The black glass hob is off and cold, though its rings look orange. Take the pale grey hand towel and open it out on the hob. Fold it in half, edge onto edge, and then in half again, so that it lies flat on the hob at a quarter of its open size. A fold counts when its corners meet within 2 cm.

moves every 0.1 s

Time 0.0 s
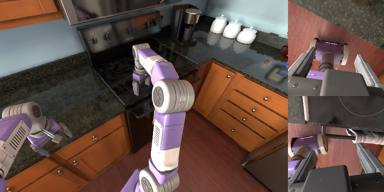C548 R500629384500600500559500581094e524566313 L409639307500600500559500580094e435569238

hold
R507505496500508501500 L500499503501503500500
R518514490501520501500 L501498506503507501500
R526520486501528501500 L502497509504509502500
R527521485501530502500 L502497509505509502500
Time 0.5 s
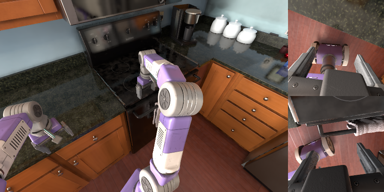C548 R507634381499600501577500564094e527564309 L410639309499600503566498575094e435569237

R526521485500531502500 L501497510505510502500
R526521485500531502500 L501497509505510502500
R527520485501530502500 L502497510505510502500
R527520485501530502500 L502497509504509502500
R525522486501530502500 L501497509504509501500
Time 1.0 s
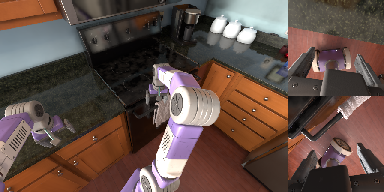C548 R522646372496600504600504507094e534562301 L411637315497599513579495561094e435568236

R523525487501530502495 L501497509504509501500
R520529489502530502500 L501498509504509502500
R516534491503530502489 L501498508504509502500
R511540493503530502500 L501498508504508501500
R508544495504530503485 L501497508504507501500
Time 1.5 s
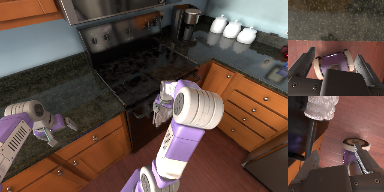C548 R531664367496599511588509454078e536562299 L411636319497598521588493547094e434568236

R506545496504530503500 L501497508504507501500
R506545496505530502494 L501498507504508501500
R506546496505530502500 L501498507503508501500
R506546496505530502495 L501498507503507502500
R507545496505530503500 L501498507503507502500
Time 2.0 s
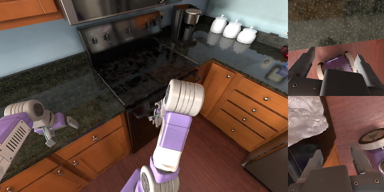C548 R534687365500598520555516418066e532566312 L412634323498596527593492535094e434569235

R507545496505530503494 L501498506503507501500
R507545496504530502500 L501498507504507501500
R506546496504530502495 L501498507504507501500
R505544497505529503500 L502498507503507501500
R504541498506529504497 L501498507503506501497
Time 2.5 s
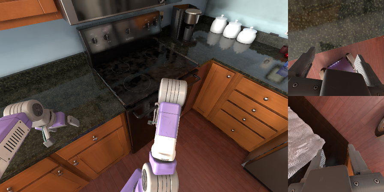C548 R537713363508596526497526404052e529581332 L412633326500594533598493521094e432569235

R501534502508528506500 L501498507503506501500
R498527505511526509500 L501498506503507501494
R495520508513524511500 L501498506503507501500
R492515510515522512495e522525509 L501498506503506501497
R490512512516522513500 L501498506503506501500
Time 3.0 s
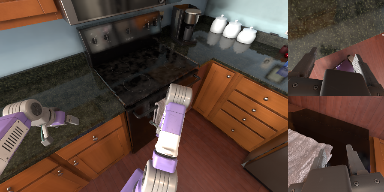C548 R535725366507590543450540423047e539596341 L413632330502592538599494509085e431570235

R490512512516522513500 L501498506503507501497
R491512513516522513500 L501498506503507501500
R491512513517522513495 L501498507503506501497
R491511513517523513500 L500498507503506501500
R491511512516523513497 L501498506503506502497
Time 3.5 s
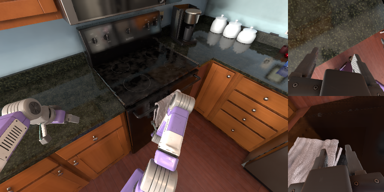C548 R530731373509576565416541465039e547614345 L413631333505590543600496497076e429571236

R491512512516522513500 L501498506503506501500
R491512512517522513500 L501498506503507501497
R491512512516522513500 L501499506503507501500
R490512512516522513495 L501499506503506501497
R491512513516522513500 L501498506503506501500
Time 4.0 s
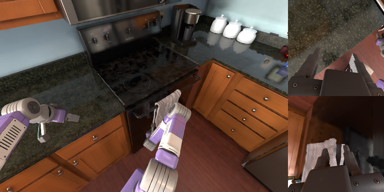C548 R525738379523558578403521512034e549638348 L414630336508588547599499485070e427573236

R491512512516522513500 L501498506503506501500
R493509509512517509500 L500498505503505501500
R496504503506508504500 L500499502
hold
hold
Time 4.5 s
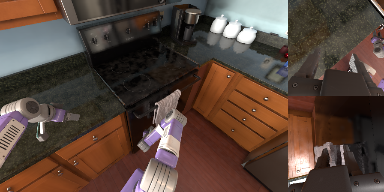C548 R523741382533550580406507534034e547652347 L414629338510586549598500479070e426574237

R502501501500499500497
R506503506
R512505510
R515505513500500500496
R515506513499500500496
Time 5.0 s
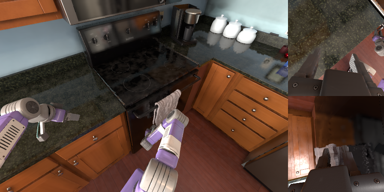C548 R528743387532550581406507533027e549651346 L414629338510586549598500479070e426573236

R515506512
R514506511
R509504507
hold
hold
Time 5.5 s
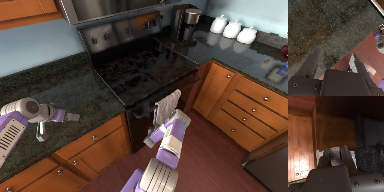C548 R533745390532550580406508533027e551650345 L414629338510586549598500479070e426573236

hold
R499500500500500500472
hold
hold
hold
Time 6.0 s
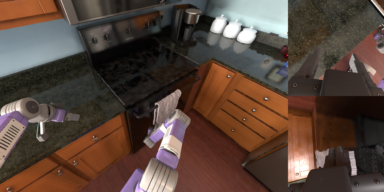C548 R532745390532550580406508533002e551650345 L414629338510586549598500479070e426573236

hold
hold
hold
hold
hold
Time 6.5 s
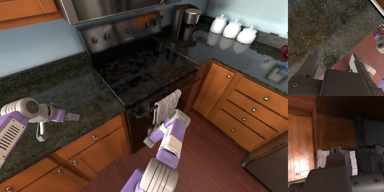C548 R532745390532550580406508533001e551650345 L414629338510586549598500479070e426573236

R514488486496495492500
R528476473493490485500
R535468468491488482500
R534467471490489480500 L500500500
R530462479490490478500
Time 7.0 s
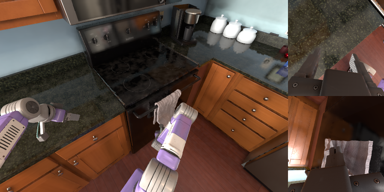C548 R547731377533552579408538513001e556635344 L414629338510586549598500479070e426574236

R527456487490491477500e491448499
R524449496491492475500e484443498
R522443503491493473500e482441493
R520440508491493472500
R518439510492493472500
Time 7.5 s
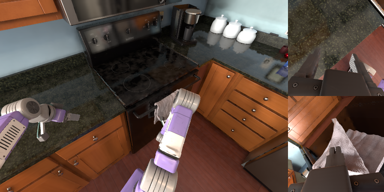C548 R558706377544548576431573494001e549605341 L414630338510586549598500479070e426574236

R515440510493494473500
R509440511495495476500
R499441512499496480500
R489442513503497484500
R479443515506497487500
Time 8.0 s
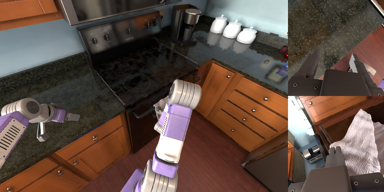C548 R559671383554530578468594486001e539581329 L414630338510586549598500479070e426574237

R473444516508497490500
R470445516509497492500
R470445516510497492500
R470445516510497492500
R470445516510497492500
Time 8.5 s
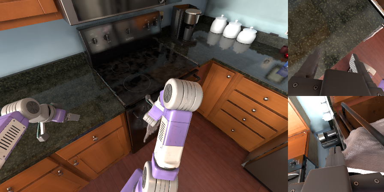C548 R543642392553509584483599500001e532570317 L414630338510586549598500479070e426574237

R470444516510497492500
R470444516510497492500
R470445516510497492500
R471445515510497492500
R472445512510498493500
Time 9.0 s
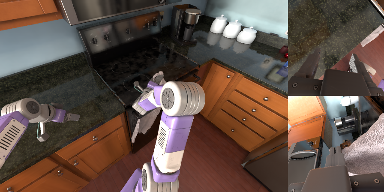C548 R527612400548487587497599517001e530565310 L414630338510586549598500479070e426574236

R473444509510499493500
R474444507510500494500
R476444505510500494500
R477445503510501494500
R477445502509501494500
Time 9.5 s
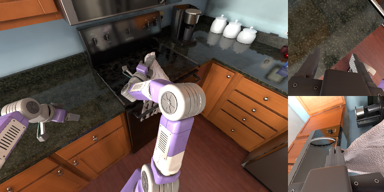C548 R514583403546467582507594534001e528563306 L414630338510586549598500479070e426574237

R477444502509501495500
R477444502510501495500
R477445503510501494500
R477445503510501494500
R478447502509501495500
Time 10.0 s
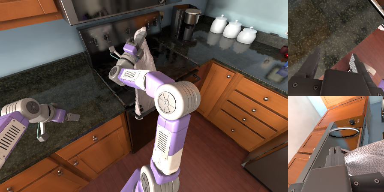C548 R502553404545450574517586548001e526563307 L414630338510586549598500479070e426574236

R479451501509500495500 L503500501500499500500
R481457501508500495500 L518503506504497500500
R484462501507500496500 L535505512508494500497
R487468500506499497500e497505508 L547506516510492500500
R489472498505499498500 L551507518511492500500
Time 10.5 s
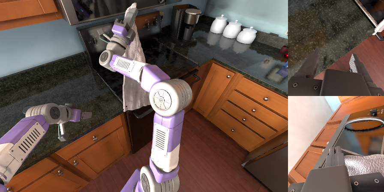C548 R493532404541438567522578559001e523565312 L429632343505580559599502489070e432570236

R490475499505499498500 L552508518511492500500
R488475499505499498500 L552508518511491499496
R489475499505499499500 L552508518512491499500
R489475499505499499500 L553508518512491500500
R489475499505499498500 L553508518511491500500
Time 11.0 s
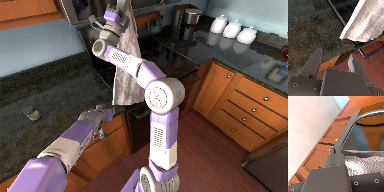C548 R487519404539432562523572565001e519567315 L457637353495566575600502505063e456565241

R490477499505499498500 L550506517511492500500
R494485499 L531503510507495500500
L511500503503498500500
hold
hold
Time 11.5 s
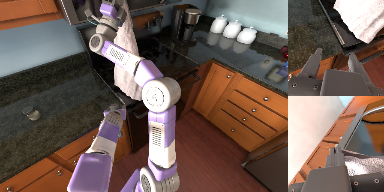C548 R485514403537429560523570568001e517568317 L467638357490560580599501511063e478567244

Le495499500
hold
hold
Le495499500
L501500501
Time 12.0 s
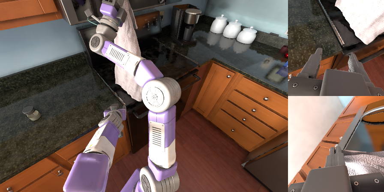C548 R485514403537429560523570568001e517568317 L467638357490560580599501511063e476567244

Le493499501
Le491499500
Le488499500
Le485499500
Le481499501
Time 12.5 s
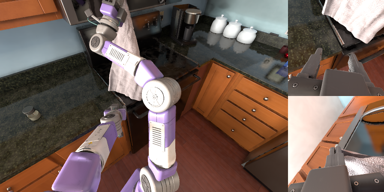C548 R485514403537429560523570568001e517568317 L468638357490560579599501511063e471566245

Le478500501
R499497500501500500500 L505501501501499500497e482502504
R495489499502500499500 L522504507505496500500e503506510
R492483499504499499500 L537506513508494500500e522510515
R495487500 L531504511507496500500e521508511
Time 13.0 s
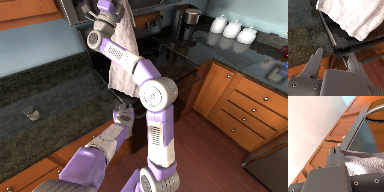C548 R483509403537427558523567570001e515569318 L478640360486554583599500517060e469569248

hold
L499499500
hold
L501500500
hold
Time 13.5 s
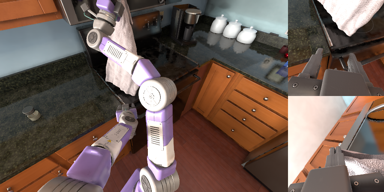C548 R483509403536427558523567570001e514569319 L479639361485553584598500517060e471570249

hold
hold
hold
hold
hold
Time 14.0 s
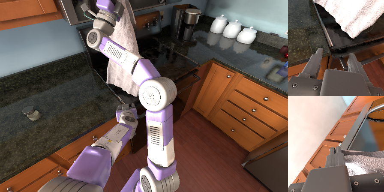C548 R483509403536427558523567570001e514569319 L479639361485553584598500517060e471570249

hold
hold
hold
hold
hold
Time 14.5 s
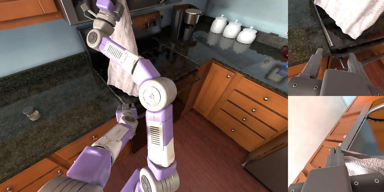C548 R483509403536427558523567570001e514569319 L479639361485553584598500517060e471569250

hold
hold
hold
hold
hold
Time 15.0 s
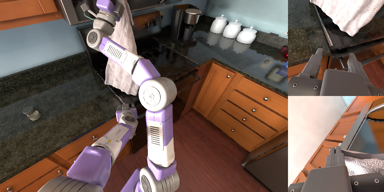C548 R483509403536427558523567570001e514569319 L479639361485553584598500517060e471570249

hold
hold
hold
hold
hold
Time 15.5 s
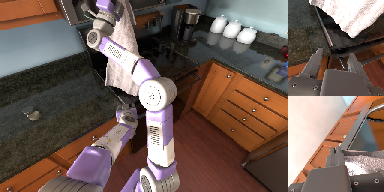C548 R483509403536427558523567570001e514569319 L479639361485553584598500517060e471570249

hold
hold
hold
hold
hold
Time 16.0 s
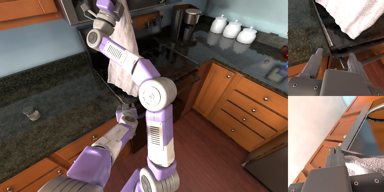C548 R483509403536427558523567570001e514569319 L479639361485553584598500517060e471570249

hold
hold
hold
hold
hold
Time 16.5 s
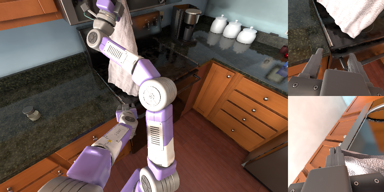C548 R483509403536427558523567570001e514569319 L479639361485553584598500517060e471570249

hold
hold
hold
hold
hold
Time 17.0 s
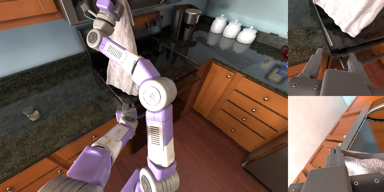C548 R483509403536427558523567570001e514569319 L479639361485553584598500517060e471570249

hold
hold
hold
hold
hold
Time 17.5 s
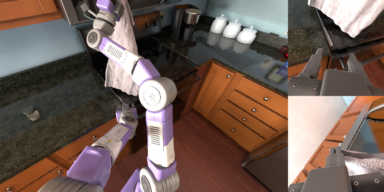C548 R483509403536427558523567570001e514569319 L479639361485553584598500517060e471570249

hold
hold
hold
R500499500500494500500 L489500500500505500504
R500500500500488500500 L477500500501510500507
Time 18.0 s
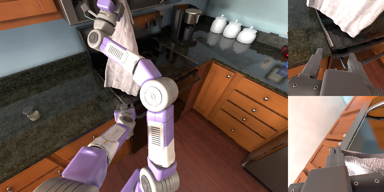C548 R483508403533427560519567571001e515569318 L476639361489552584599500513061e469569249

R499499499500485500500 L471499500501512500500
R499500499500485500500 L473499500501513499504
R500500500500485500500 L474499500501513499500
R500500500500485500500 L473500500502513500504
R500499500500485500500 L473499500502513500500
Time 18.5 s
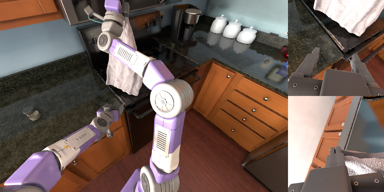C548 R483509403515427567499567574001e523564310 L461639361509550586599500490075e444571247

R500500500500485500500 L472499501502512500504
R501500501500486500500 L472499500502512500500
R501500500500486500500 L472499500501513499503
R500500500500485500500 L472499500501513499500e467520494
R500500500500485500500 L473499501502512500504e477516496
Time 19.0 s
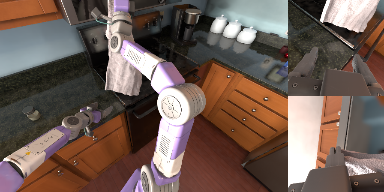C548 R483508403499427568482567572001e528561303 L448639361527549583595499470082e421581244

R500500501500485500500 L475499501502513499500e485513500
R500499500500485501500 L474499501502513499504e491510503
R500500500500485501500 L473499501502512500500
R500500500500486500500 L475499500502511500500e496511508
R501500500500491500500 L484500500501507500500
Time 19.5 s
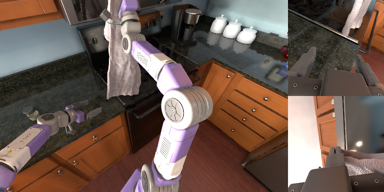C548 R483509403481427566463567564001e530560299 L434638361545545577586500449090e416587245

R500500500 L495500500500503500500
hold
hold
hold
hold
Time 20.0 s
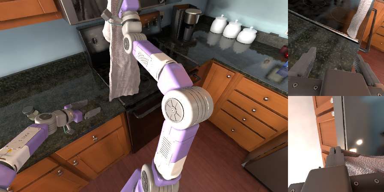C548 R483508403479427565461567563001e530560299 L433638361547545576585500447090e416588246

hold
hold
hold
hold
hold
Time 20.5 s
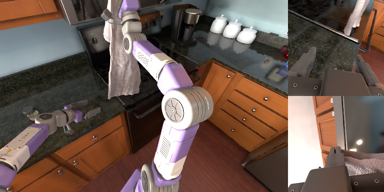C548 R483508403479427565461567563001e530560299 L433638361547545576585500447090e416588246

hold
hold
hold
hold
hold
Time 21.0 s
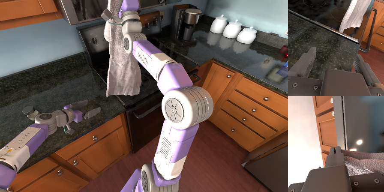C548 R483508403479427565461567563001e530560299 L433638361547545576585500447090e416588246

hold
hold
hold
hold
hold
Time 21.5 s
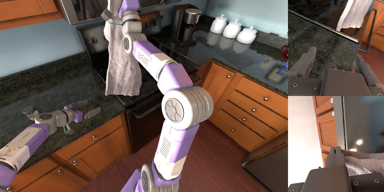C548 R483508403479427565461567563001e530560299 L433638361547545576585500447090e416588246

hold
hold
hold
hold
hold
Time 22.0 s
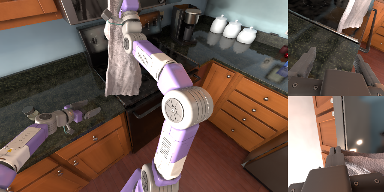C548 R483508403479427565461567563001e530560299 L433638361547545576585500447090e416588246

hold
hold
hold
hold
hold
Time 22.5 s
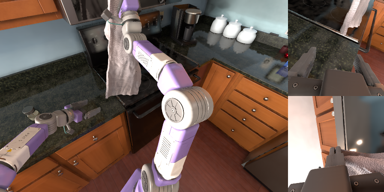C548 R483508403479427565461567563001e530560299 L433638361547545576585500447090e416588246

hold
hold
hold
hold
hold
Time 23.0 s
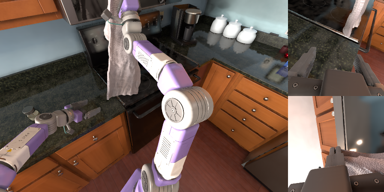C548 R483508403479427565461567563001e530560299 L433638361547545576585500447090e416588246

hold
hold
hold
hold
hold
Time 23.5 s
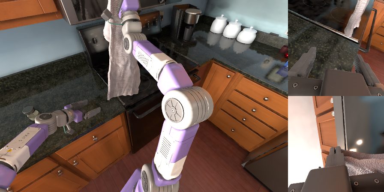C548 R483508403479427565461567563001e530560299 L433638361547545576585500447090e416588246

hold
hold
hold
hold
hold
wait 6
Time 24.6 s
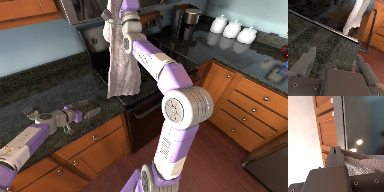C548 R483508403479427565461567563001e530560299 L433638361547545576585500447090e416588246

hold
hold
hold
hold
hold
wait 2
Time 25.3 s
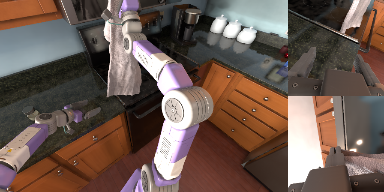C548 R483508403479427565461567563001e530560299 L433638361547545576585500447090e416588246

hold
hold
hold
hold
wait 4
L517500507
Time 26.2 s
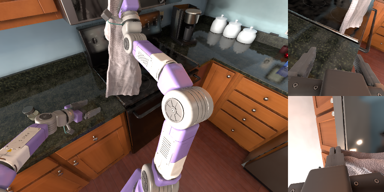C548 R483508403479427565461567563001e530560299 L433638361547545576585500447090e416588246

L532501515501500499500
L534502524
L524503528502500499495
L519503529
L517503528502500499480
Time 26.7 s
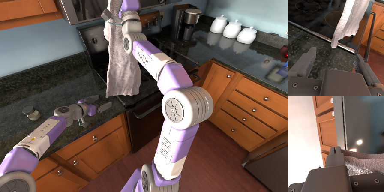C548 R483508403479427565461567563001e530560299 L447639373548543576585500447090e423592256

L517501526e513515521
L514502522e512513518
L508501513e509507511
Le504502504
hold
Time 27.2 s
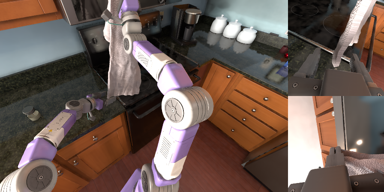C548 R483509403479427565461567563001e530560299 L452640382548542577585500447070e428597264

L500500500
L500500500500500500460
L500500500500500500460
L500500500500500500460
L500500500500500500460
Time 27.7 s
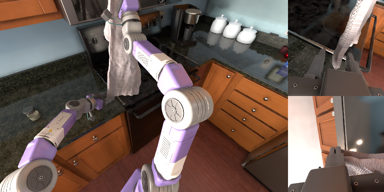C548 R483509403479427565461567563001e530560299 L452640382548542577585500447041e429597264

L500500500500500500460
L500500500500500500467
hold
hold
hold
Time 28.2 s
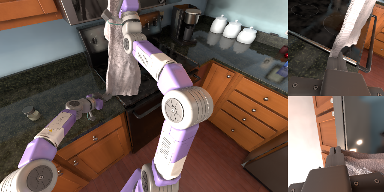C548 R483509403479427565461567563001e530560299 L452640382548542577585500447002e429597264

hold
hold
hold
hold
R502502503499501500500 L500499499500499501500
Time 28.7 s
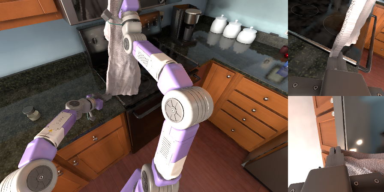C548 R483509403479427565462567563001e530560299 L452640382548542577585500447002e429597264

R510511515495508498500 L499493494503496507500
R519521529490516496500 L498487488505493513500
R523526537488521495500 L498484485506492516500
R524527538487521495500 L498485485506492516500
R523529538486519496500 L496485487506492516500
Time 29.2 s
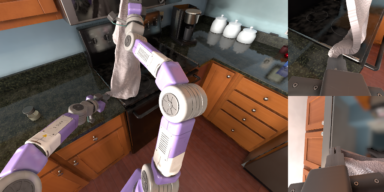C548 R493520419497442581486581557001e529562304 L451633375527543586588525459002e429585255

R524529536486517496500 L494483489506491516500
R524530534486513496500 L494481492505491517500
R525531533486509496500 L492481494504491517500
R525532532486504497500 L490480497504491517500
R525533530485499498500 L488479500503491517500
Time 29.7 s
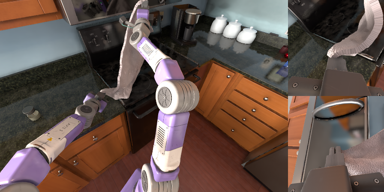C548 R506537438508464593500593536001e527566313 L447623372500540592580555476002e438575249

R525534529484497499500 L486478502503491518500
R526535529485496499500 L486477504503491518500
R525535529486495499500 L485477506502490518500
R525536529486496499500 L485476508502490519500
R525537527489496500500 L486475511501490520500e547505512
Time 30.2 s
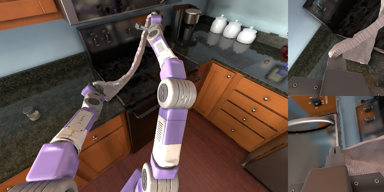C548 R518553452501487599500599513001e528571320 L440612375475533591563577489002e459570250

R522537526492496500500 L483475513501489521500e544512517
R524540526494497499500 L484473517501489522500e533517520
R522540525497497499500 L483473519501489523500e517521523
R523540523499497500500 L482473522501489523500
R524539523499497500500 L482473523500489524500
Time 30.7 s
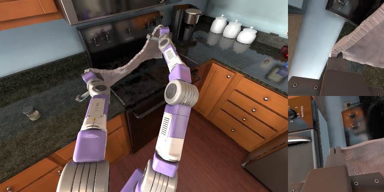C548 R531576466495496600500600504001e537584332 L430597385446514583525597500002e473579261

R524538523500497500500 L483474524500489524500
R521537521500497500500 L484475522500489522500
R515524513 L489484514500493515500
R504509505500499500500 L496494505
R499499499
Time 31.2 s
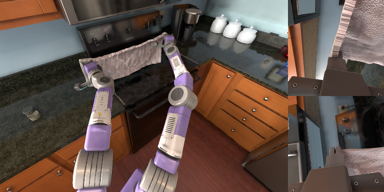C548 R539589473491496600500600504001e545600340 L425589392434499575499600501002e470595273

hold
hold
hold
hold
R499500499
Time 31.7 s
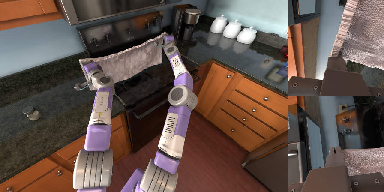C548 R539588473491496600500600504001e545600341 L425588392434498575499600501002e470595273

hold
hold
hold
hold
R492509510503503500500 L492509510501503501500
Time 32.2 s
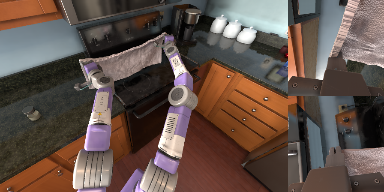C548 R539588473491496600500600504001e545600340 L425588392434498576499600501002e470595273

R485518519506505500500 L485518519502506501500
R483528520505503500500 L483527520500506500500
R491531512501497500500 L491529512498502499500
R504534497494487499500 L504533497495496496500
R513541486488480498500 L512541486491491492500
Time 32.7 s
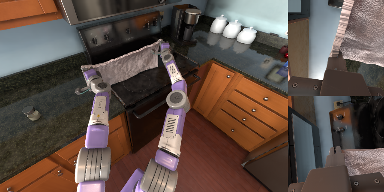C548 R535604478484496599500600504001e544614347 L421604397436504577503600498002e466603278

R518543477486482497500 L519543478489492491500
R521543472485488496500 L521543473489496491500
R522541470485492495500 L522541470490498492500
R522542469485494495500 L522541470490499491500
R523543470485494495500 L523542471490500491500
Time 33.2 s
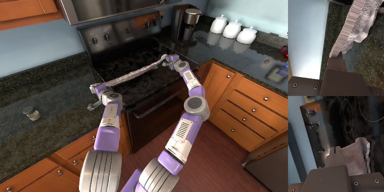C548 R546627464467523592509597479001e562612336 L432627383434527570519596480002e476592271

R523542470485494495500 L523542470490500491500
R523541470485495494500 L523541470490500491500
R523542471486495494500 L523541470490500491500
R523542471486495494500 L522542470490500491500
R522539472486495495500 L521539472491499492500
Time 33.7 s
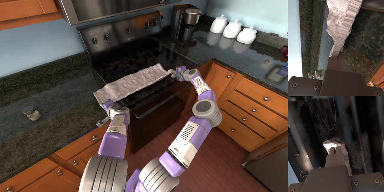C548 R557647450462546581520589459001e570610329 L443646369440547565532588466002e481584264

R513524482491497497500 L513525483494499495500
R505508494 L505509494498500498500
R500501500
L499499500
hold
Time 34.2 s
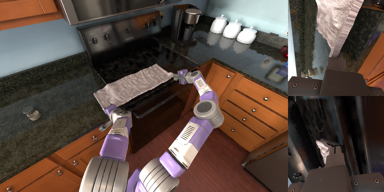C548 R560653445462553576524585453001e571610328 L447653364442552562536585462002e482584263

hold
hold
R501499501 L499500501
hold
L500500500499500499500
hold
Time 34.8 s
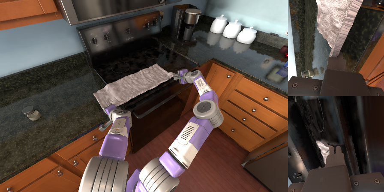C548 R561653445462553576524585453001e571610328 L447653364442553562536585461002e481584263

hold
hold
R500501500500500500514 L499501500500500500514
hold
hold
hold
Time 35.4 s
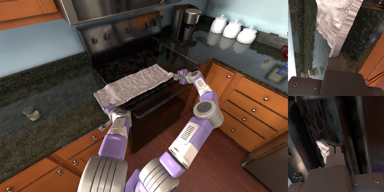C548 R561653445462552576524585453006e571610328 L447653364442553562536585461007e481584263

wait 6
L501500500
hold
hold
hold
R511498494500499499504 L503498487501499500504
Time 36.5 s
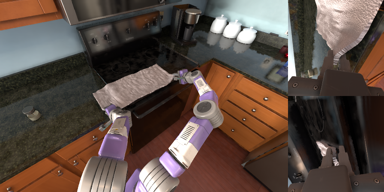C548 R561653445462553576524585453015e571610328 L447653364442553562536585461016e481583263

R520495488500498498506 L506496477501498498506
R520493488503493492500 L507493479504495493500
R510493494505488486508 L503493488506492487508
R503495499506484482500 L500495495508489483500
R502494499507482480500 L500495498509487481500
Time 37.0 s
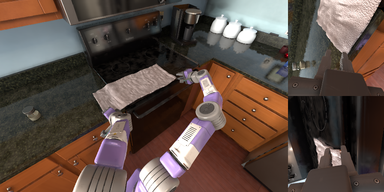C548 R568650441460555573546581463023e573610326 L449650356445557560554580473024e481577257

R502494498507482479500 L502494498509486480500
R501495499507482479504 L501494499509486480504
R499495500507482480500 L499495500509486480500
R500496501507483480500 L500496501509485481500
R498497502507483480500 L500497502508484481500
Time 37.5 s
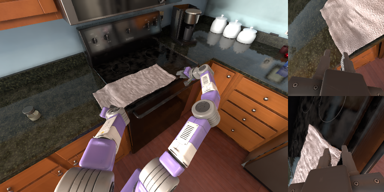C548 R568647441458561567578563491027e570612330 L449647356451566558580560500028e475575255

R497498502507483480500 L499498504507483481500
R495500503508484480500 L497499506506482481500
R494500504508485480503 L498501507506481481503
R493500505507485481500 L497501507506480481500
R493501505507485481504 L497501508505479481504
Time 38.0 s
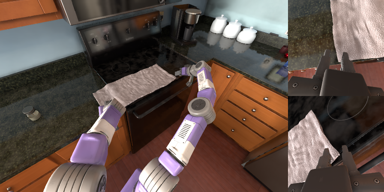C548 R566647443463567565593529523029e566612333 L448647358457575551590527535028e470577259

R492502505508485481500 L497501508505479481500
R494501504507486482500 L497502507505481483500
R496500503504491489500 L498501505503489489500
R498500501 L500501502501496496500
hold
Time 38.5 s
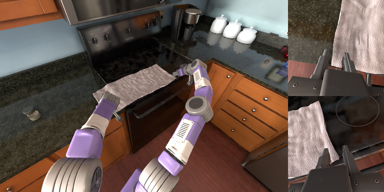C548 R563647444467570564589500546031e564611334 L447647362465582545579500562032e466581263

R501500500500500500500
hold
hold
hold
R500500499
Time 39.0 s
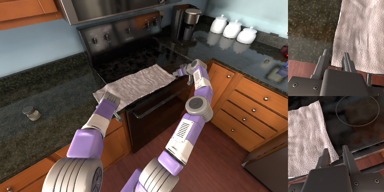C548 R563647445467570564589500546031e564611335 L447647362465582545579500562032e466581263

R498503501500501501500 L501505499501500499500
R496509505499502502500 L503515497502500498500
R495514507498501502500 L504520496502500498500
R497514505 L503518497
R499512502499501501500 L502514499
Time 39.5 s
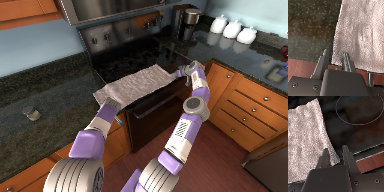C548 R561652446466570563590503544031e562614337 L448654360466582547579497562032e467580262

R500511500 L501511499
R500508500500500500500 L500508500
R500504500
R500501500 L500501500
hold
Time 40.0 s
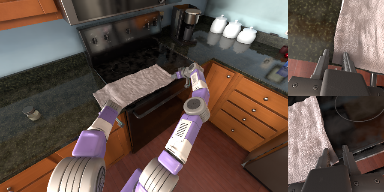C548 R561655447467570563590503544031e563615337 L449657360466582547579497562032e468581263

hold
R499501500500500500488 L501501501500500499488
R497502499500500500478 L502502502500500500478
R496502498 L503502503
R497502499500500500471 L504502503500500500468
R498502500 L503502503
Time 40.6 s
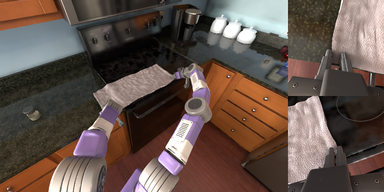C548 R560655446466570563590503544001e564614336 L450657361467581547579496562015e468582264

R497503499 L502502502
hold
hold
hold
L500501501499501500515
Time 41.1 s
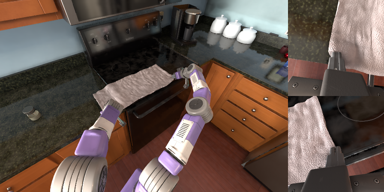C548 R559655446466569564590503544000e565613335 L450657362466581547578496562000e469582264

L500498501499501500530
L499495501
L500493501
hold
hold
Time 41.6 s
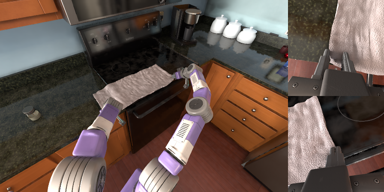C548 R559655446466569564590503544000e565613335 L450655362467582547579497561030e468582264

L500500500
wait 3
R500500500499500500515
R500497500499500500530
R500494501
R500493500
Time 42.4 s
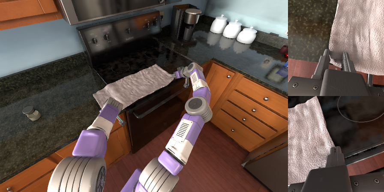C548 R559653446466570563590504544005e564613335 L450655362467582547579497561030e468582263

hold
R500498500
hold
hold
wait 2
R503502502500500500505 L497502498500500500505
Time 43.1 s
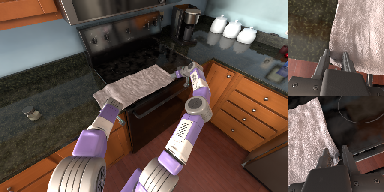C548 R559652446466570563590504544030e564612335 L450655362467582547579497561030e468582264

R506504503 L495504496
R505507502 L495507497
R502509500 L498509499
R501507500 L500506500
R500503500 L500503500
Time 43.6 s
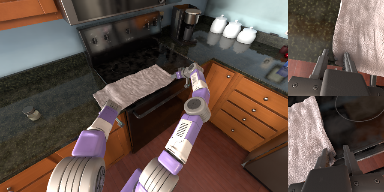C548 R561655447466570563590504544035e563615337 L449657361467582547579497561035e468581264

hold
hold
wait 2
R499503500500500500491 L501503501500499500491
R498503499500500500482 L502503502500499500483
R497503499499500500500 L503503502
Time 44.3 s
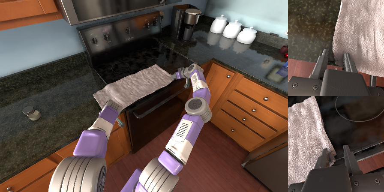C548 R560655446467569564590503544028e564614336 L449657361466581547578497562033e468582264

R496503498499500500474 L504503503499501499474
R497503499 L503503503
R499503499499500500495 L501503502499500500494
R498504499 L502504502
R498504499 L502504502
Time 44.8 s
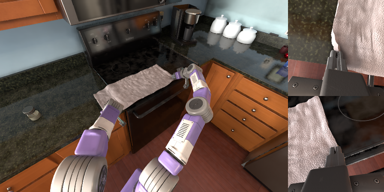C548 R559655446466569564590504544002e565613335 L451657362467582547579496561003e468583265

L501504501500499500495
hold
L500504500499500500500
hold
hold
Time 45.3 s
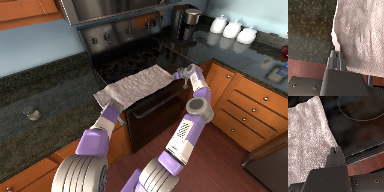C548 R559655446466569564590504544002e565612335 L451657363467581548579496561002e469583265

R496483496499498498500 L496482495
R491463492498497497500 L493460490498500501500
R489448489498496497500 L491446488
R489449488498496497500 L491447487499500501500
R490452489498496498500 L491448488499500502500
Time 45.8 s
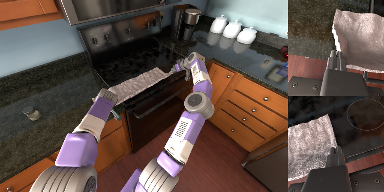C548 R554634441466573559587501549002e561603333 L447635357466582546579498561002e465575257

R491452487498496498500 L492448486
R495453479498496498500e493482492 L496451479499500501500
R499456471498496498500e500478484 L499455471
R503458467498496498500e502475480 L502458467
R503458465498496498500e500475481 L503458465
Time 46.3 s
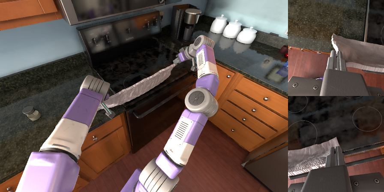C548 R553613429465576555584500554002e558591327 L446613346465582546579500561002e463566244

R502459465497496498500 L502459465
R502464466497496498500 L502464467
R503485474497497498500 L502486475
R504510483497497498500 L503510483
R504531492497497499500 L503530491
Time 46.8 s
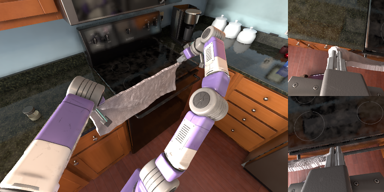C548 R554603414464580548580500560002e558582318 L448603330465582546579500561002e462559230

R502539497498498499500 L502538498
R495532507500499500500 L494531508
R486519518503501501500 L486519518501500501500
R478508529505502503500 L477508528502500502500
R474501534506503504500 L473501534503500502500
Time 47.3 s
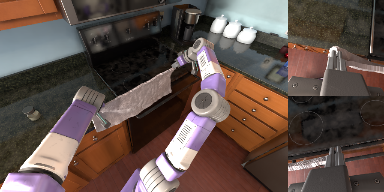C548 R548614422463577551580500559002e560584318 L441614338463580547579500561002e461561235

R472498536506503504500 L471498536503500502500
R472498536507503504500 L472498536503500502500
R472498536507503505500 L472498536503500502500
R473498536507503505500 L472498536503500502500
R472498536507503504500 L472498536503500503500
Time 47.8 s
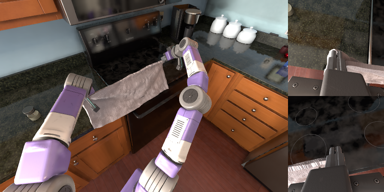C548 R533613441460568562584500555002e553592331 L426613357461577550579500562002e456571252

R473499536507503504500 L472499535503500503500
R476503532506503504500 L475503532503500502500
R479509527505502503500 L479509527502500502500
R485517521504501502500 L485517520502500502500
R489524515 L489524515503500502500
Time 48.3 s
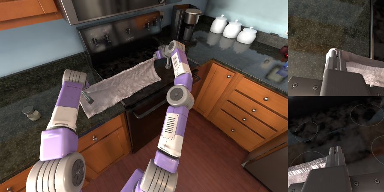C548 R522619455458560568585500552002e543601342 L415619371458574553579500562002e452587267

R492527512 L490527512503500502500
R492527510500499500500 L492527510
R497527504499498499500 L497527504
R504525496497498497500 L503525496499500500500
R513522485493497495500e512502496 L512522485497500498500
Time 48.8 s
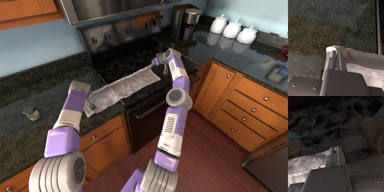C548 R520632457458562566584500554002e543607344 L413632374457572555579500562002e451589268

R518520478491496493500e514499494 L517520477495500496500
R520521474489496493500e515495492 L520520474494500496500
R520521473489496493500e513494492 L521521474494500496500
R520521474489496492500 L520521474494500496500
R519520476490496493500 L518520476495500496500
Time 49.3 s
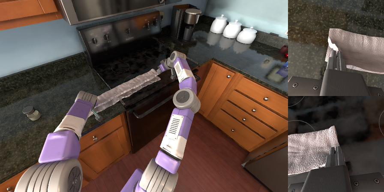C548 R530643445463578551580500560002e550605341 L423643361463580548579500562002e454580261

R512512485494497496500 L511512484
R504504494498499498500 L505504494498500499500
hold
hold
hold
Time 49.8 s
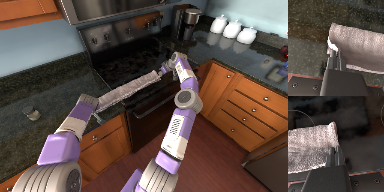C548 R533646441465582546579500561002e552604339 L426646357465582545579500562002e455578259

R501500500 L500500500
hold
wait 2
R493501503500500501500 L494503505
R486503506501501501500 L488507510
R483505507502501501500 L485509512
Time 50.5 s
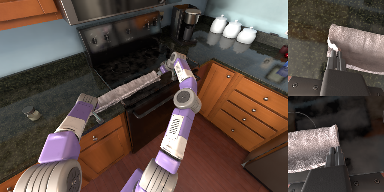C548 R530646442464581546579500561002e550605340 L424647360465582545579500562002e454580261

R486506505502501501500 L488509510
R493508500 L495510505
R499512498 L500513500
R501513498 L501513499
R500512500 L500512500
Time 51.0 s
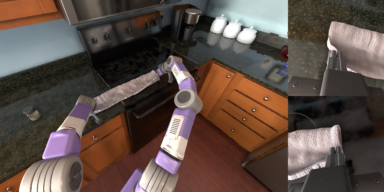C548 R527651443464580548580500560002e552605340 L421653362465582545579500562002e452584264

R499508501 L499508501
hold
hold
hold
hold
R500500500500500500511 L500500500500500500511
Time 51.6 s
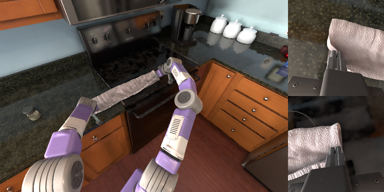C548 R526653443464580548580500560002e552605340 L421655362465582545579500562002e453585265

hold
hold
hold
hold
hold
R503501503 L497501497
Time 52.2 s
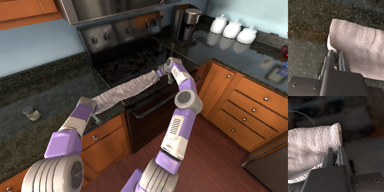C548 R527653443464580548580500560013e552605340 L421655362465582545579500562013e453585265

R507503505 L494503495
R509503506 L491503494
R509501506500500500505 L492501494500500500505
R507497505 L493496494
R505491503501500501517 L496491495500500500517
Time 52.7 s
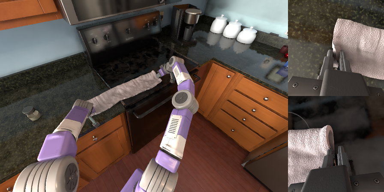C548 R531653446464580548580500560014e550610342 L417655359465582545579500562023e451583263

R503484500 L499484497
R501479498501500501500 L502480499
R499485498 L502485500
R499494499 L501495500
hold
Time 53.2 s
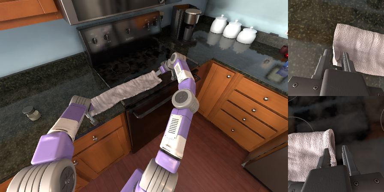C548 R531646445463579549580500560030e550607342 L418648358465582545579500562030e450580261

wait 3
L500500500
hold
hold
R503501487498500500503
R505503476496499500505
R507505474496499500500
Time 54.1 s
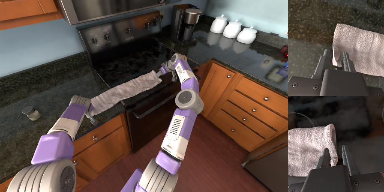C548 R532647441463580547580501560030e554603338 L418649358465582545579500562030e451580260

R504509480497499500500
R502514489498499500500
R501517495
R501517499e506508500
R501514500
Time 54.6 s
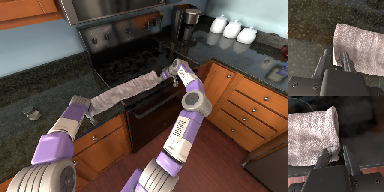C548 R533654434462582544579504562035e558602334 L418648358465582545579500562030e451580261

R500508500
hold
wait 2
R499502499499500500491
R498502498499500500483
R497502498
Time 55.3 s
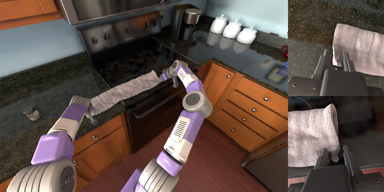C548 R533655434462582544579503561035e559602334 L418648358465582545579500562030e451580261

R496502497499500500476
R497502498
R498502499500500500495
R498502498500500500495
R498503498
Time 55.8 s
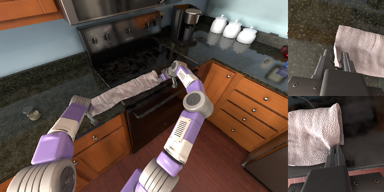C548 R532655433462582544579504561002e559601333 L418648358465582545579500562030e451580261

hold
hold
hold
R499494501
R499486502
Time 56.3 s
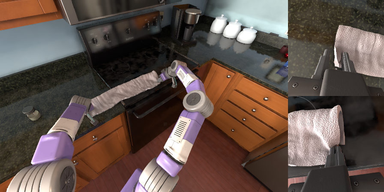C548 R531654433462582544579504561002e559600333 L418648358465582545579500562030e450580260

R498481505
R496483507
R494488510
R493493513
R492495514
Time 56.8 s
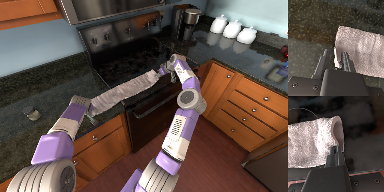C548 R529647438462582543579504561002e554602337 L418648358465582545579500562030e451580261

R492495513
R495497508
hold
hold
hold
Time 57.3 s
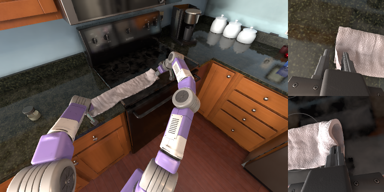C548 R527646441462582543579504561002e549604341 L418648358465582545579500562030e450580261

R501505502
R502510503
R503513503
R502512502
R502511502
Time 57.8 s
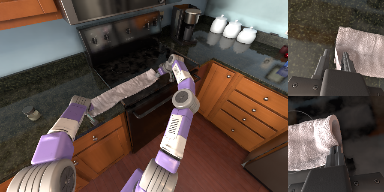C548 R528651442462582543579504561002e550607341 L418648358465582545579500562030e450580261

R501510501
R501507501
hold
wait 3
R500500500500500500511
hold
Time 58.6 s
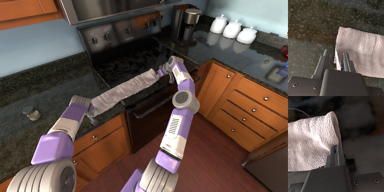C548 R528653442462582543579504561002e550608342 L418648358465582545579500562030e451580261

hold
hold
hold
hold
R503501502
R507502505
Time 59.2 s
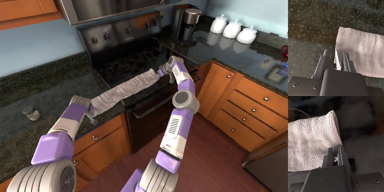C548 R529653443462582544579504561013e550609342 L418648358465582545579500562030e451580261

R509502507
R508501506500500499509
R506494502501500499500
R503487497501500499523
R502480493501500498500
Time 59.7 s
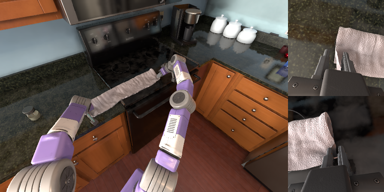C548 R532652444463582544579503561013e548611344 L418648358465582545579500562030e451580260

R500479491501500498500
R500486493501500499500
hold
hold
hold
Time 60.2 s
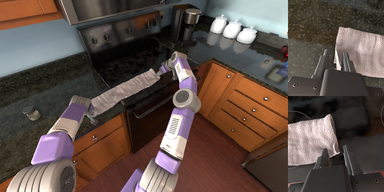C548 R532646441465582545579500561036e550605340 L418648358465582545579500562030e450580261

R490501498499506499478 L504499500501500499503
R481503496497511498464 L508499500502500498505
R480505494497512498500 L510500499
R485509496498510498500e497489496 L510503499501500499500
R494514499 L511506498
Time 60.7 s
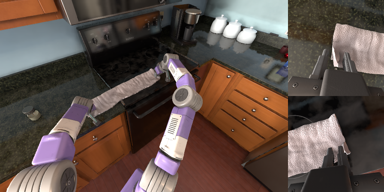C548 R525648440474584547588500548005e549598338 L421649358466582547579497562035e452579260

R500516502499502500500 L509509497
R507512505 L505510498
R511506509 L503511499
R512504509 L501511499
R510505508 L500511499
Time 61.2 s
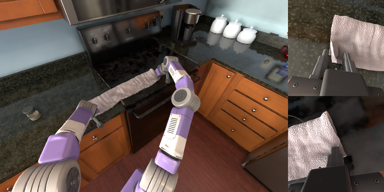C548 R528654443475585547588500547000e548603341 L424654357467582547579497562035e454579260

R507505506 L500510500
R505506504 L500510500
hold
hold
R500502500
hold
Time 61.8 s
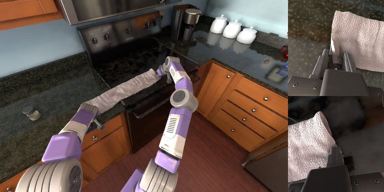C548 R531655445475585547588500547000e548606342 L424657357467582547579497562035e454580261

L500502500500500499491
L501502501
L502502502499500500483
L503502503
L504502504500500500474
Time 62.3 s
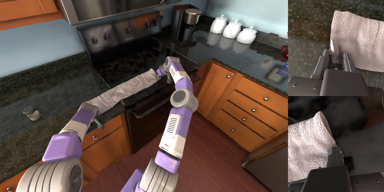C548 R531655445475585547588500547000e548606342 L424657357467582547579497562032e455581262

L502502502
L501502501500500500495
L501502502
L502502502
hold
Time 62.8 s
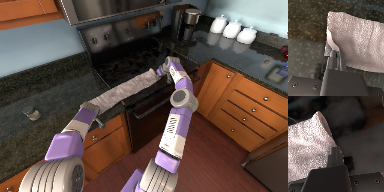C548 R531655445475585547588500547000e548606342 L426657359467581548579496561003e455581262

hold
hold
L500495502
L499487504
L496485506
L493488507
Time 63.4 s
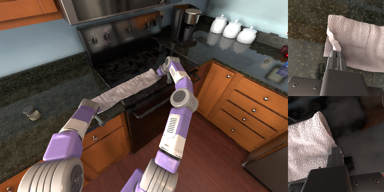C548 R531655444475585547588500547000e548606342 L425653360467582547579496561003e454581262

L491493510
L491496511
L493499507
hold
hold
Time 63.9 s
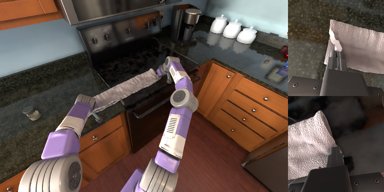C548 R531655444475585547588500547000e548606342 L422651364467582547579496561003e452584264

hold
L501504497
L501508494
L501510495
L500509498
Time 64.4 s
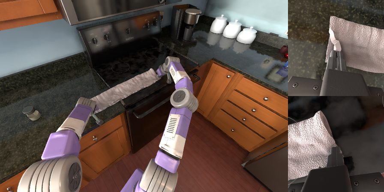C548 R531655444475585547588500547000e548606342 L422654362467582547579496561003e452583264

L500506500
hold
hold
L499500500500500500510
hold
hold
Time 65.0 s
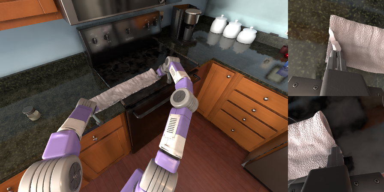C548 R531655444475585547588500547000e548606342 L422655362467582547579496561010e452583264

hold
hold
hold
L498502498
L495503496
L493503494
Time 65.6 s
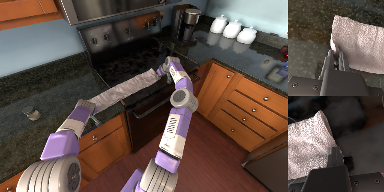C548 R531655444475585547588500547000e548606342 L421656361467582547579496561013e452583263

L493502494
L493501494
R500500501500499500515 L493499495499500500512
R503493500501497500500 L498492496499500501500
R505485500503496501530 L503485497499500501523e500494494
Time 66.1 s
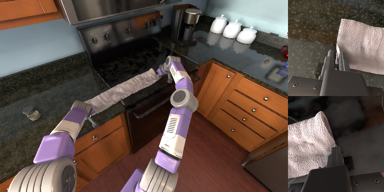C548 R531654444474584547587500549000e548606342 L418654358466582547579497561017e451581261

R507479499503495502500 L507480496499500502500e502492493
R507479499503494502500 L506480496498500502500
R503487500 L505487498
R501496500
hold
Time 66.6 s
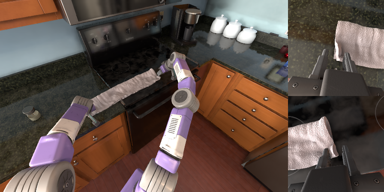C548 R533647444469582548584500554030e549606341 L421647357465582545579500561036e451578259

hold
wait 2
R483498488500499500500 L498496484499500499504
R467495476500498500500 L495491467498500498508
R458493466500498500500 L494487457498500498500
R456494465500498500500 L494488456497500498507
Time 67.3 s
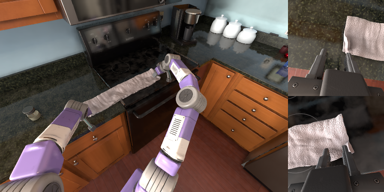C548 R522645436468582548583500556030e552595334 L419644346466583544579500561044e450571250

R455497467500498500500e496469477 L495489457496500497500
R455496467500498500500 L494489456496499497504
R455494466499498500500 L494489456496500498500
R455494466499498500500 L494489456496500498504
R455496467500498500500 L494489456496500497500
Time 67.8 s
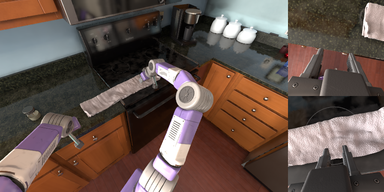C548 R501642420467582547581500558030e546579323 L416639325470587539579500561056e446562230

R455497467500498500500 L494489456497499497503
R454498468500498500500 L495488457497500497500
R454499469500498500500 L495489460496500498500
R453501470 L496493474
R453503471500499500503 L499498489
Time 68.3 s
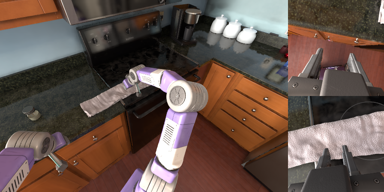C548 R474641401466582546579499561030e535570316 L414633302473590534579500562059e445558212

R452505472500499499500e486498503
R452507473501499499505e486501508 L500500501
R452508473501500499500e484504511
R452508474 L500500501500500499500
R452509474501500499500
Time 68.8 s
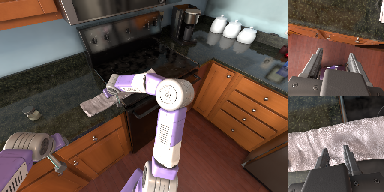C548 R449645387467582547579497562035e527571320 L413633301474591533579500562059e445558212

R451509474501500499503
R451508473501500499500
R451508474501500499500
R452509474501500499500e465517516
R453509474501500499500e463518514
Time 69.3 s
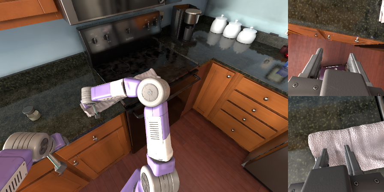C548 R423650373469582548579494562038e510577329 L414633301474591533579500562059e445558212

R468506482
R486502492500500500503
hold
hold
hold
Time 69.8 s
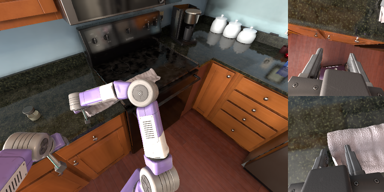C548 R414651368469582549579493561041e503580331 L413633301474591533579500562059e444558212

hold
hold
L500500500
hold
R500506500
R500514500
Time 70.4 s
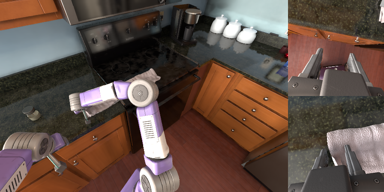C548 R414653368469582549579493562041e503581331 L413633301474591533579500562059e444558212

R500516500
R500513500
R500508500
hold
hold
R501503501500500499489
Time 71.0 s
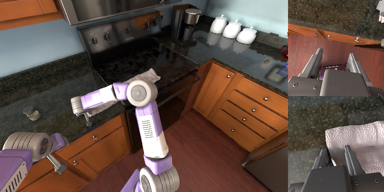C548 R414657368469581549579494561041e502582332 L413633301474591533579500562059e444558212

R502503502500500499479
R504504503
R505503504500501499475
R506503505
R504503503500500500495
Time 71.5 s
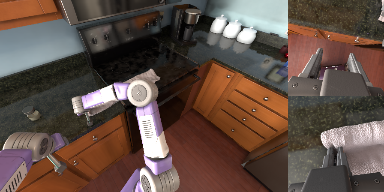C548 R415657369469581549579493561010e503582332 L413633301474591533579500562059e444558212

R504503504500500500495
R504503503
R503503503
hold
hold
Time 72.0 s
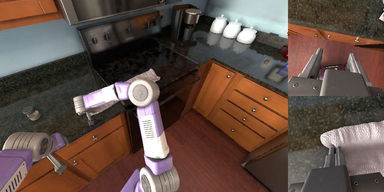C548 R416657369468581549579493561003e504581332 L413633301474591533579500562059e444558212

R505487504498500501500
R509470508497500502500
R511458509497500504500
R510460506497500504500e519489491
R505475504
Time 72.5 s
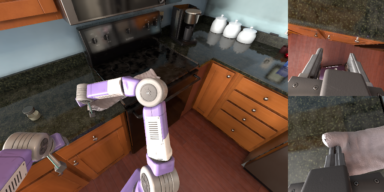C548 R420642372465582546579500562003e511576328 L413633301474591533579500562059e444558212

R502492502
hold
R500500500
R502497501
R512481510
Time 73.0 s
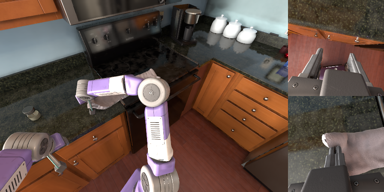C548 R421640373465582545579500562003e513576327 L413633301474591533579500562059e444558212

R524463519
R531454523
R532455523
R533458525
R535462527
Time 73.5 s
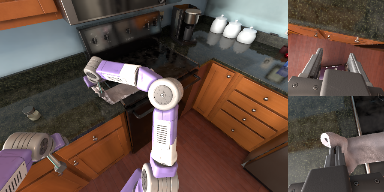C548 R436618384464582545579500562003e522570320 L413633301474591533579500562059e445558212

R539469529
R542475531e513501499
R544479533e513504503
R546483535 L500500500
R546488535500501501500
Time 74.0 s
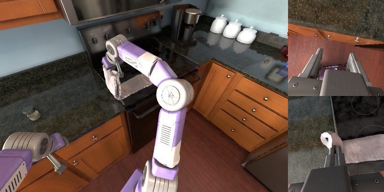C548 R456606399464582545579500562003e528570319 L413633301474591533579500562059e444558212

R546495535500502502500
R546504535499503504500
R546510535499504505500
R546515535499505507500
R544519534499506507500e519520516
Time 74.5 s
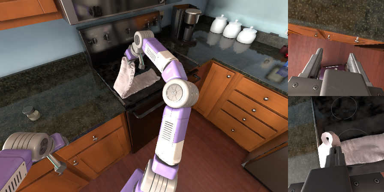C548 R483607420460580546582508557003e535577325 L413633301474591533579500562059e444558212

R543522532499506507500
R540524530499505507500
R535527526499505507500
R530529523499505507500
R527531520499505507500
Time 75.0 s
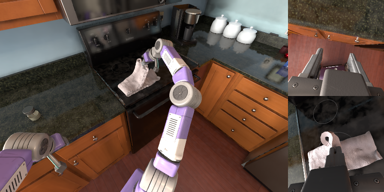C548 R503621435455575548585520549003e544589334 L413633301474591533579500562059e444558212

R524532519499505506500
R523533518499505506500
R523533517499504506500
R524533517499504506500
R522531516499505505500
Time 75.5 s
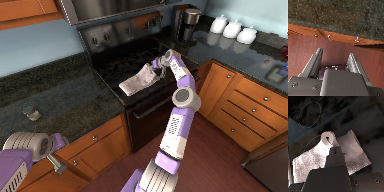C548 R516638444450571550586531541003e549603340 L413633301474591533579500562059e444558212

R513520510499503503500
R504507504
hold
hold
hold
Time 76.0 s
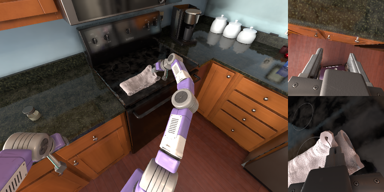C548 R519643447450570551586533539003e549607342 L413633301474591533579500562059e444558212

R502506504504497504500
R503512507507494507500
R505516508506494507500
R503514506504496505500
R501512503
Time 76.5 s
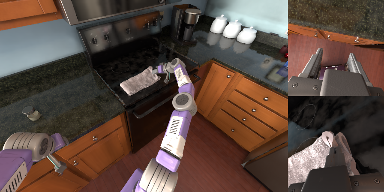C548 R521649449440561552580537548003e551616344 L413633301474591533579500562059e444558211

R501510501
R501506501
hold
hold
hold
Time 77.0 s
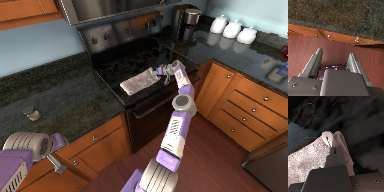C548 R521651450440560552579537548003e552618344 L413633301474591533579500562059e444558212

R500500500500499500515
hold
hold
hold
hold
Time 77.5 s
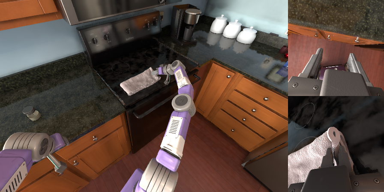C548 R521651450439560552579537549018e551618345 L413633301474591533579500562059e444558212

hold
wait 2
R505500502503500498500
R509499504505499496500
R511498505506499495500
R510498505505499494500
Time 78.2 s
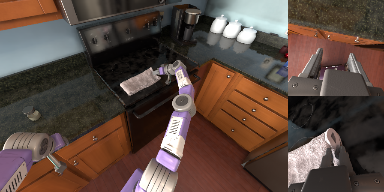C548 R523651451441560554580532551018e552619345 L413633301474591533579500562059e444558212

R511499504504500492500
R511499504502502491500
R512499504501503491500
R511498502501503491506
R510493495498502489500
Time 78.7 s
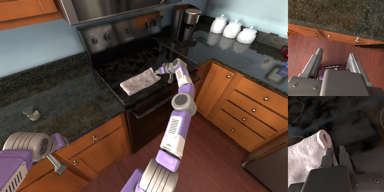C548 R530650453453566559585516550018e551615344 L413633301474591533579500562059e444558212

R508486487495500486512
R507481482494499485500
R506483482494499486500e496477492
R504489488496500491500e498487496
hold
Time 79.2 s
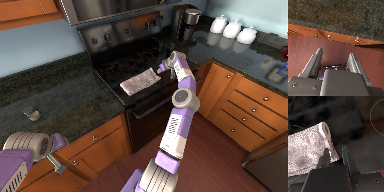C548 R533643446470579553587500550030e549604341 L413633301474591533579500562059e444558212

hold
hold
R500500500
hold
hold
R485501506502504501490
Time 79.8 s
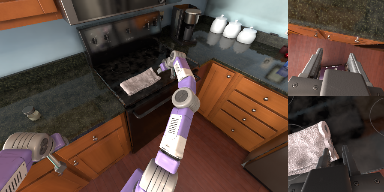C548 R533643446470580553587500549030e549604341 L413633301474591533579500562059e444558212

R470502512504509502481
R462503515505511502500
R464503515505511501482
R465502515505511502500
R466504514504511502495
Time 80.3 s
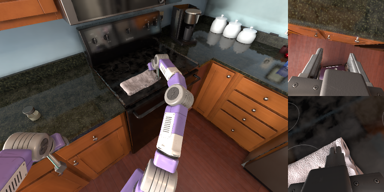C548 R514644454479574564595500531000e541600342 L413633301474591533579500562059e444558212

R476511511503508501500
R489516507502504501500
R502517506
R508513507
R511508509
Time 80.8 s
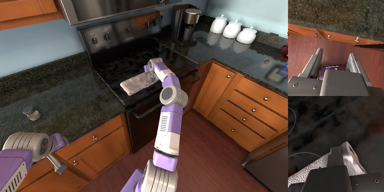C548 R511651458482572567597500526000e536603345 L413633301474591533579500562059e444558212

R513506509
R511506508
R507507506
R503507503
R502504502
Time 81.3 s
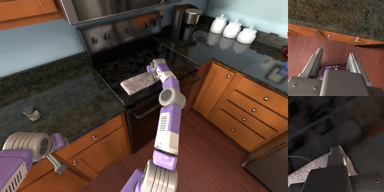C548 R516654461482572567597500526000e536609347 L414633301474591533579500562059e445558212

R502500500
R500494499
R501486496499500499500
R502480491497499499500
R506483479494499498500
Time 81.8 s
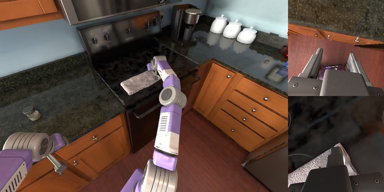C548 R517648458482574565596500527000e536607346 L413633301474591533579500562059e445558212

R509490469491498497500
R511494463489497497500
R510496464488497497500
R509502470490498497500
R507508479493499498500e509493492
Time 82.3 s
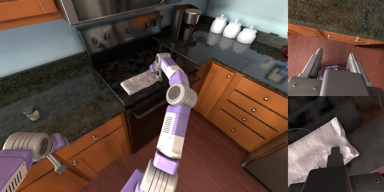C548 R522647441484585550595500530000e542594339 L413633301474591533579500562059e445558212

R507513490496499499500
R507516500
R509513507499500500500
R512508510
R511506509
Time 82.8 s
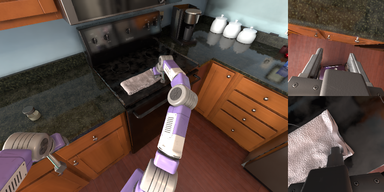C548 R527653443485587547595500531000e544598340 L413633301474591533579500562059e444558212

R510506508
R507506505
R504506503
hold
R501501501
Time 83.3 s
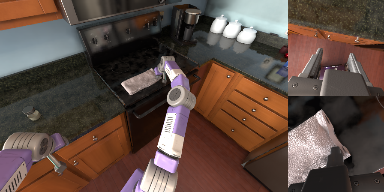C548 R529655445484587548595500531000e544602342 L413633301474591533579500562059e444558212

R500491500
R501480499500499500522
R505477498502495501500
R510482496503491501540
R515487495503489501540
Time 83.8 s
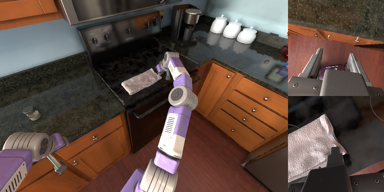C548 R532646443480585548592500539002e545601341 L413633301474591533579500562059e444558212

R514488495503489501540
R508492497502493501536
hold
R500500500
hold
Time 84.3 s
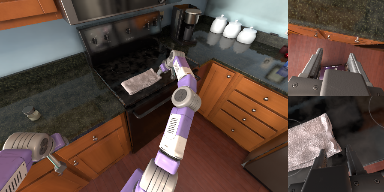C548 R535644442475584548588500547045e548601339 L413633301474591533579500562059e444558211

hold
hold
hold
R502506509502498503488
R504512516504496506487
R504518515
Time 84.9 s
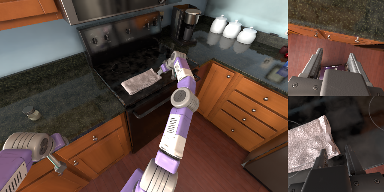C548 R536646446470581550587502549035e548606342 L413633301474591533579500562059e445558212

R503516508501499502500
R501514502501500501500
R501514500
R500513501
R500510501
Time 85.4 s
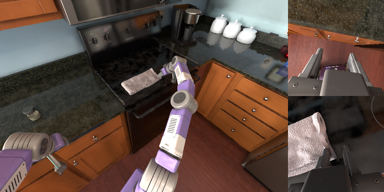C548 R536654448468580550587504550032e549611343 L413633301474591533579500562059e444558212

R500505500
hold
hold
hold
R499502499500500500492
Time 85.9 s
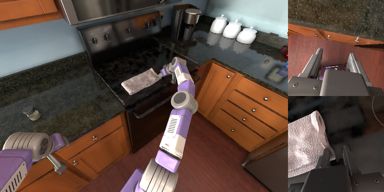C548 R537655448468580551587504550032e550611343 L413633301474591533579500562059e444558212

R498502499500500500484
R497502498
R496502498499500499477
R497502498
R498502499500500500491
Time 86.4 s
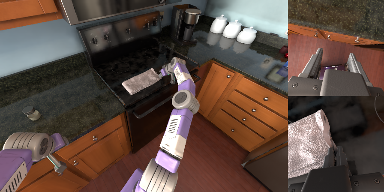C548 R535655447468580551587503550008e550609342 L413633301474591533579500562059e445558212

R497502499
R497502498
hold
hold
hold
R500501501499499500510
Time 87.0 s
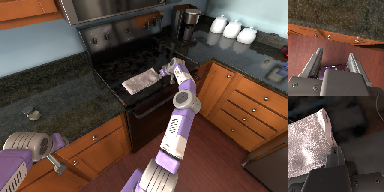C548 R534655446468580551587503550001e551608341 L413633301474591533579500562059e444558212

R501501501499499500513
R502500502
R502499501500500500515
R501496501
R502493501500500500509
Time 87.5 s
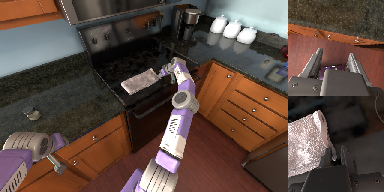C548 R535654447467580550586504550024e550609342 L413633301474591533579500562059e444558212

R505488501501500500500
R509486500503499500507
R515482498506498500500
R517481497507498501500
R512487497504498501500
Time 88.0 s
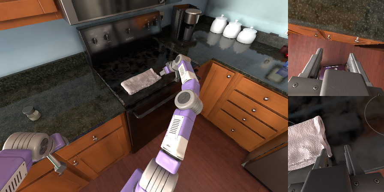C548 R541646446466576555585500552040e553606340 L413633301474591533579500562059e444558212

R504495499
hold
hold
R512490486497499498510
R523481471494498496520e512482484
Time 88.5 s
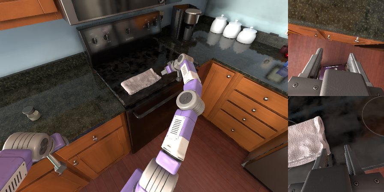C548 R543644444465577554584500554040e555605338 L413633301474591533579500562059e445558211

R528475464493498495500e513478480
R527476464493498495530
R526477466492497495500
R527477465492497495512
R528477465492498495500
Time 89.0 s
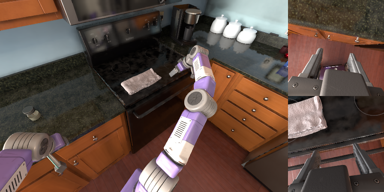C548 R558631425471586542582500557080e559594329 L413633301474591533579500562059e444558212

R525478467493498495500
R516487479495499497500
hold
R500501500
hold
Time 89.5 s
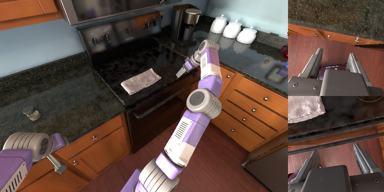C548 R565625416474590536581500558080e559591326 L413633301474591533579500562059e444558211

hold
hold
R500500500
hold
hold
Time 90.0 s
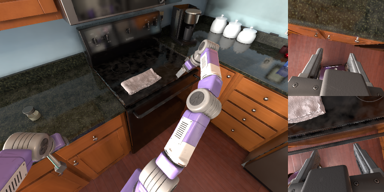C548 R565625416474590535581500558080e559591326 L413633301474591533579500562059e444558212

hold
hold
hold
hold
hold
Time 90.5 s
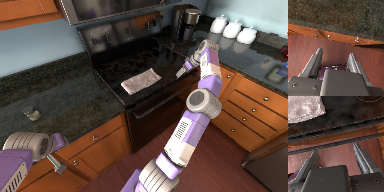C548 R565625416474590536581500558080e559591326 L413633301474591533579500562059e444558212

done
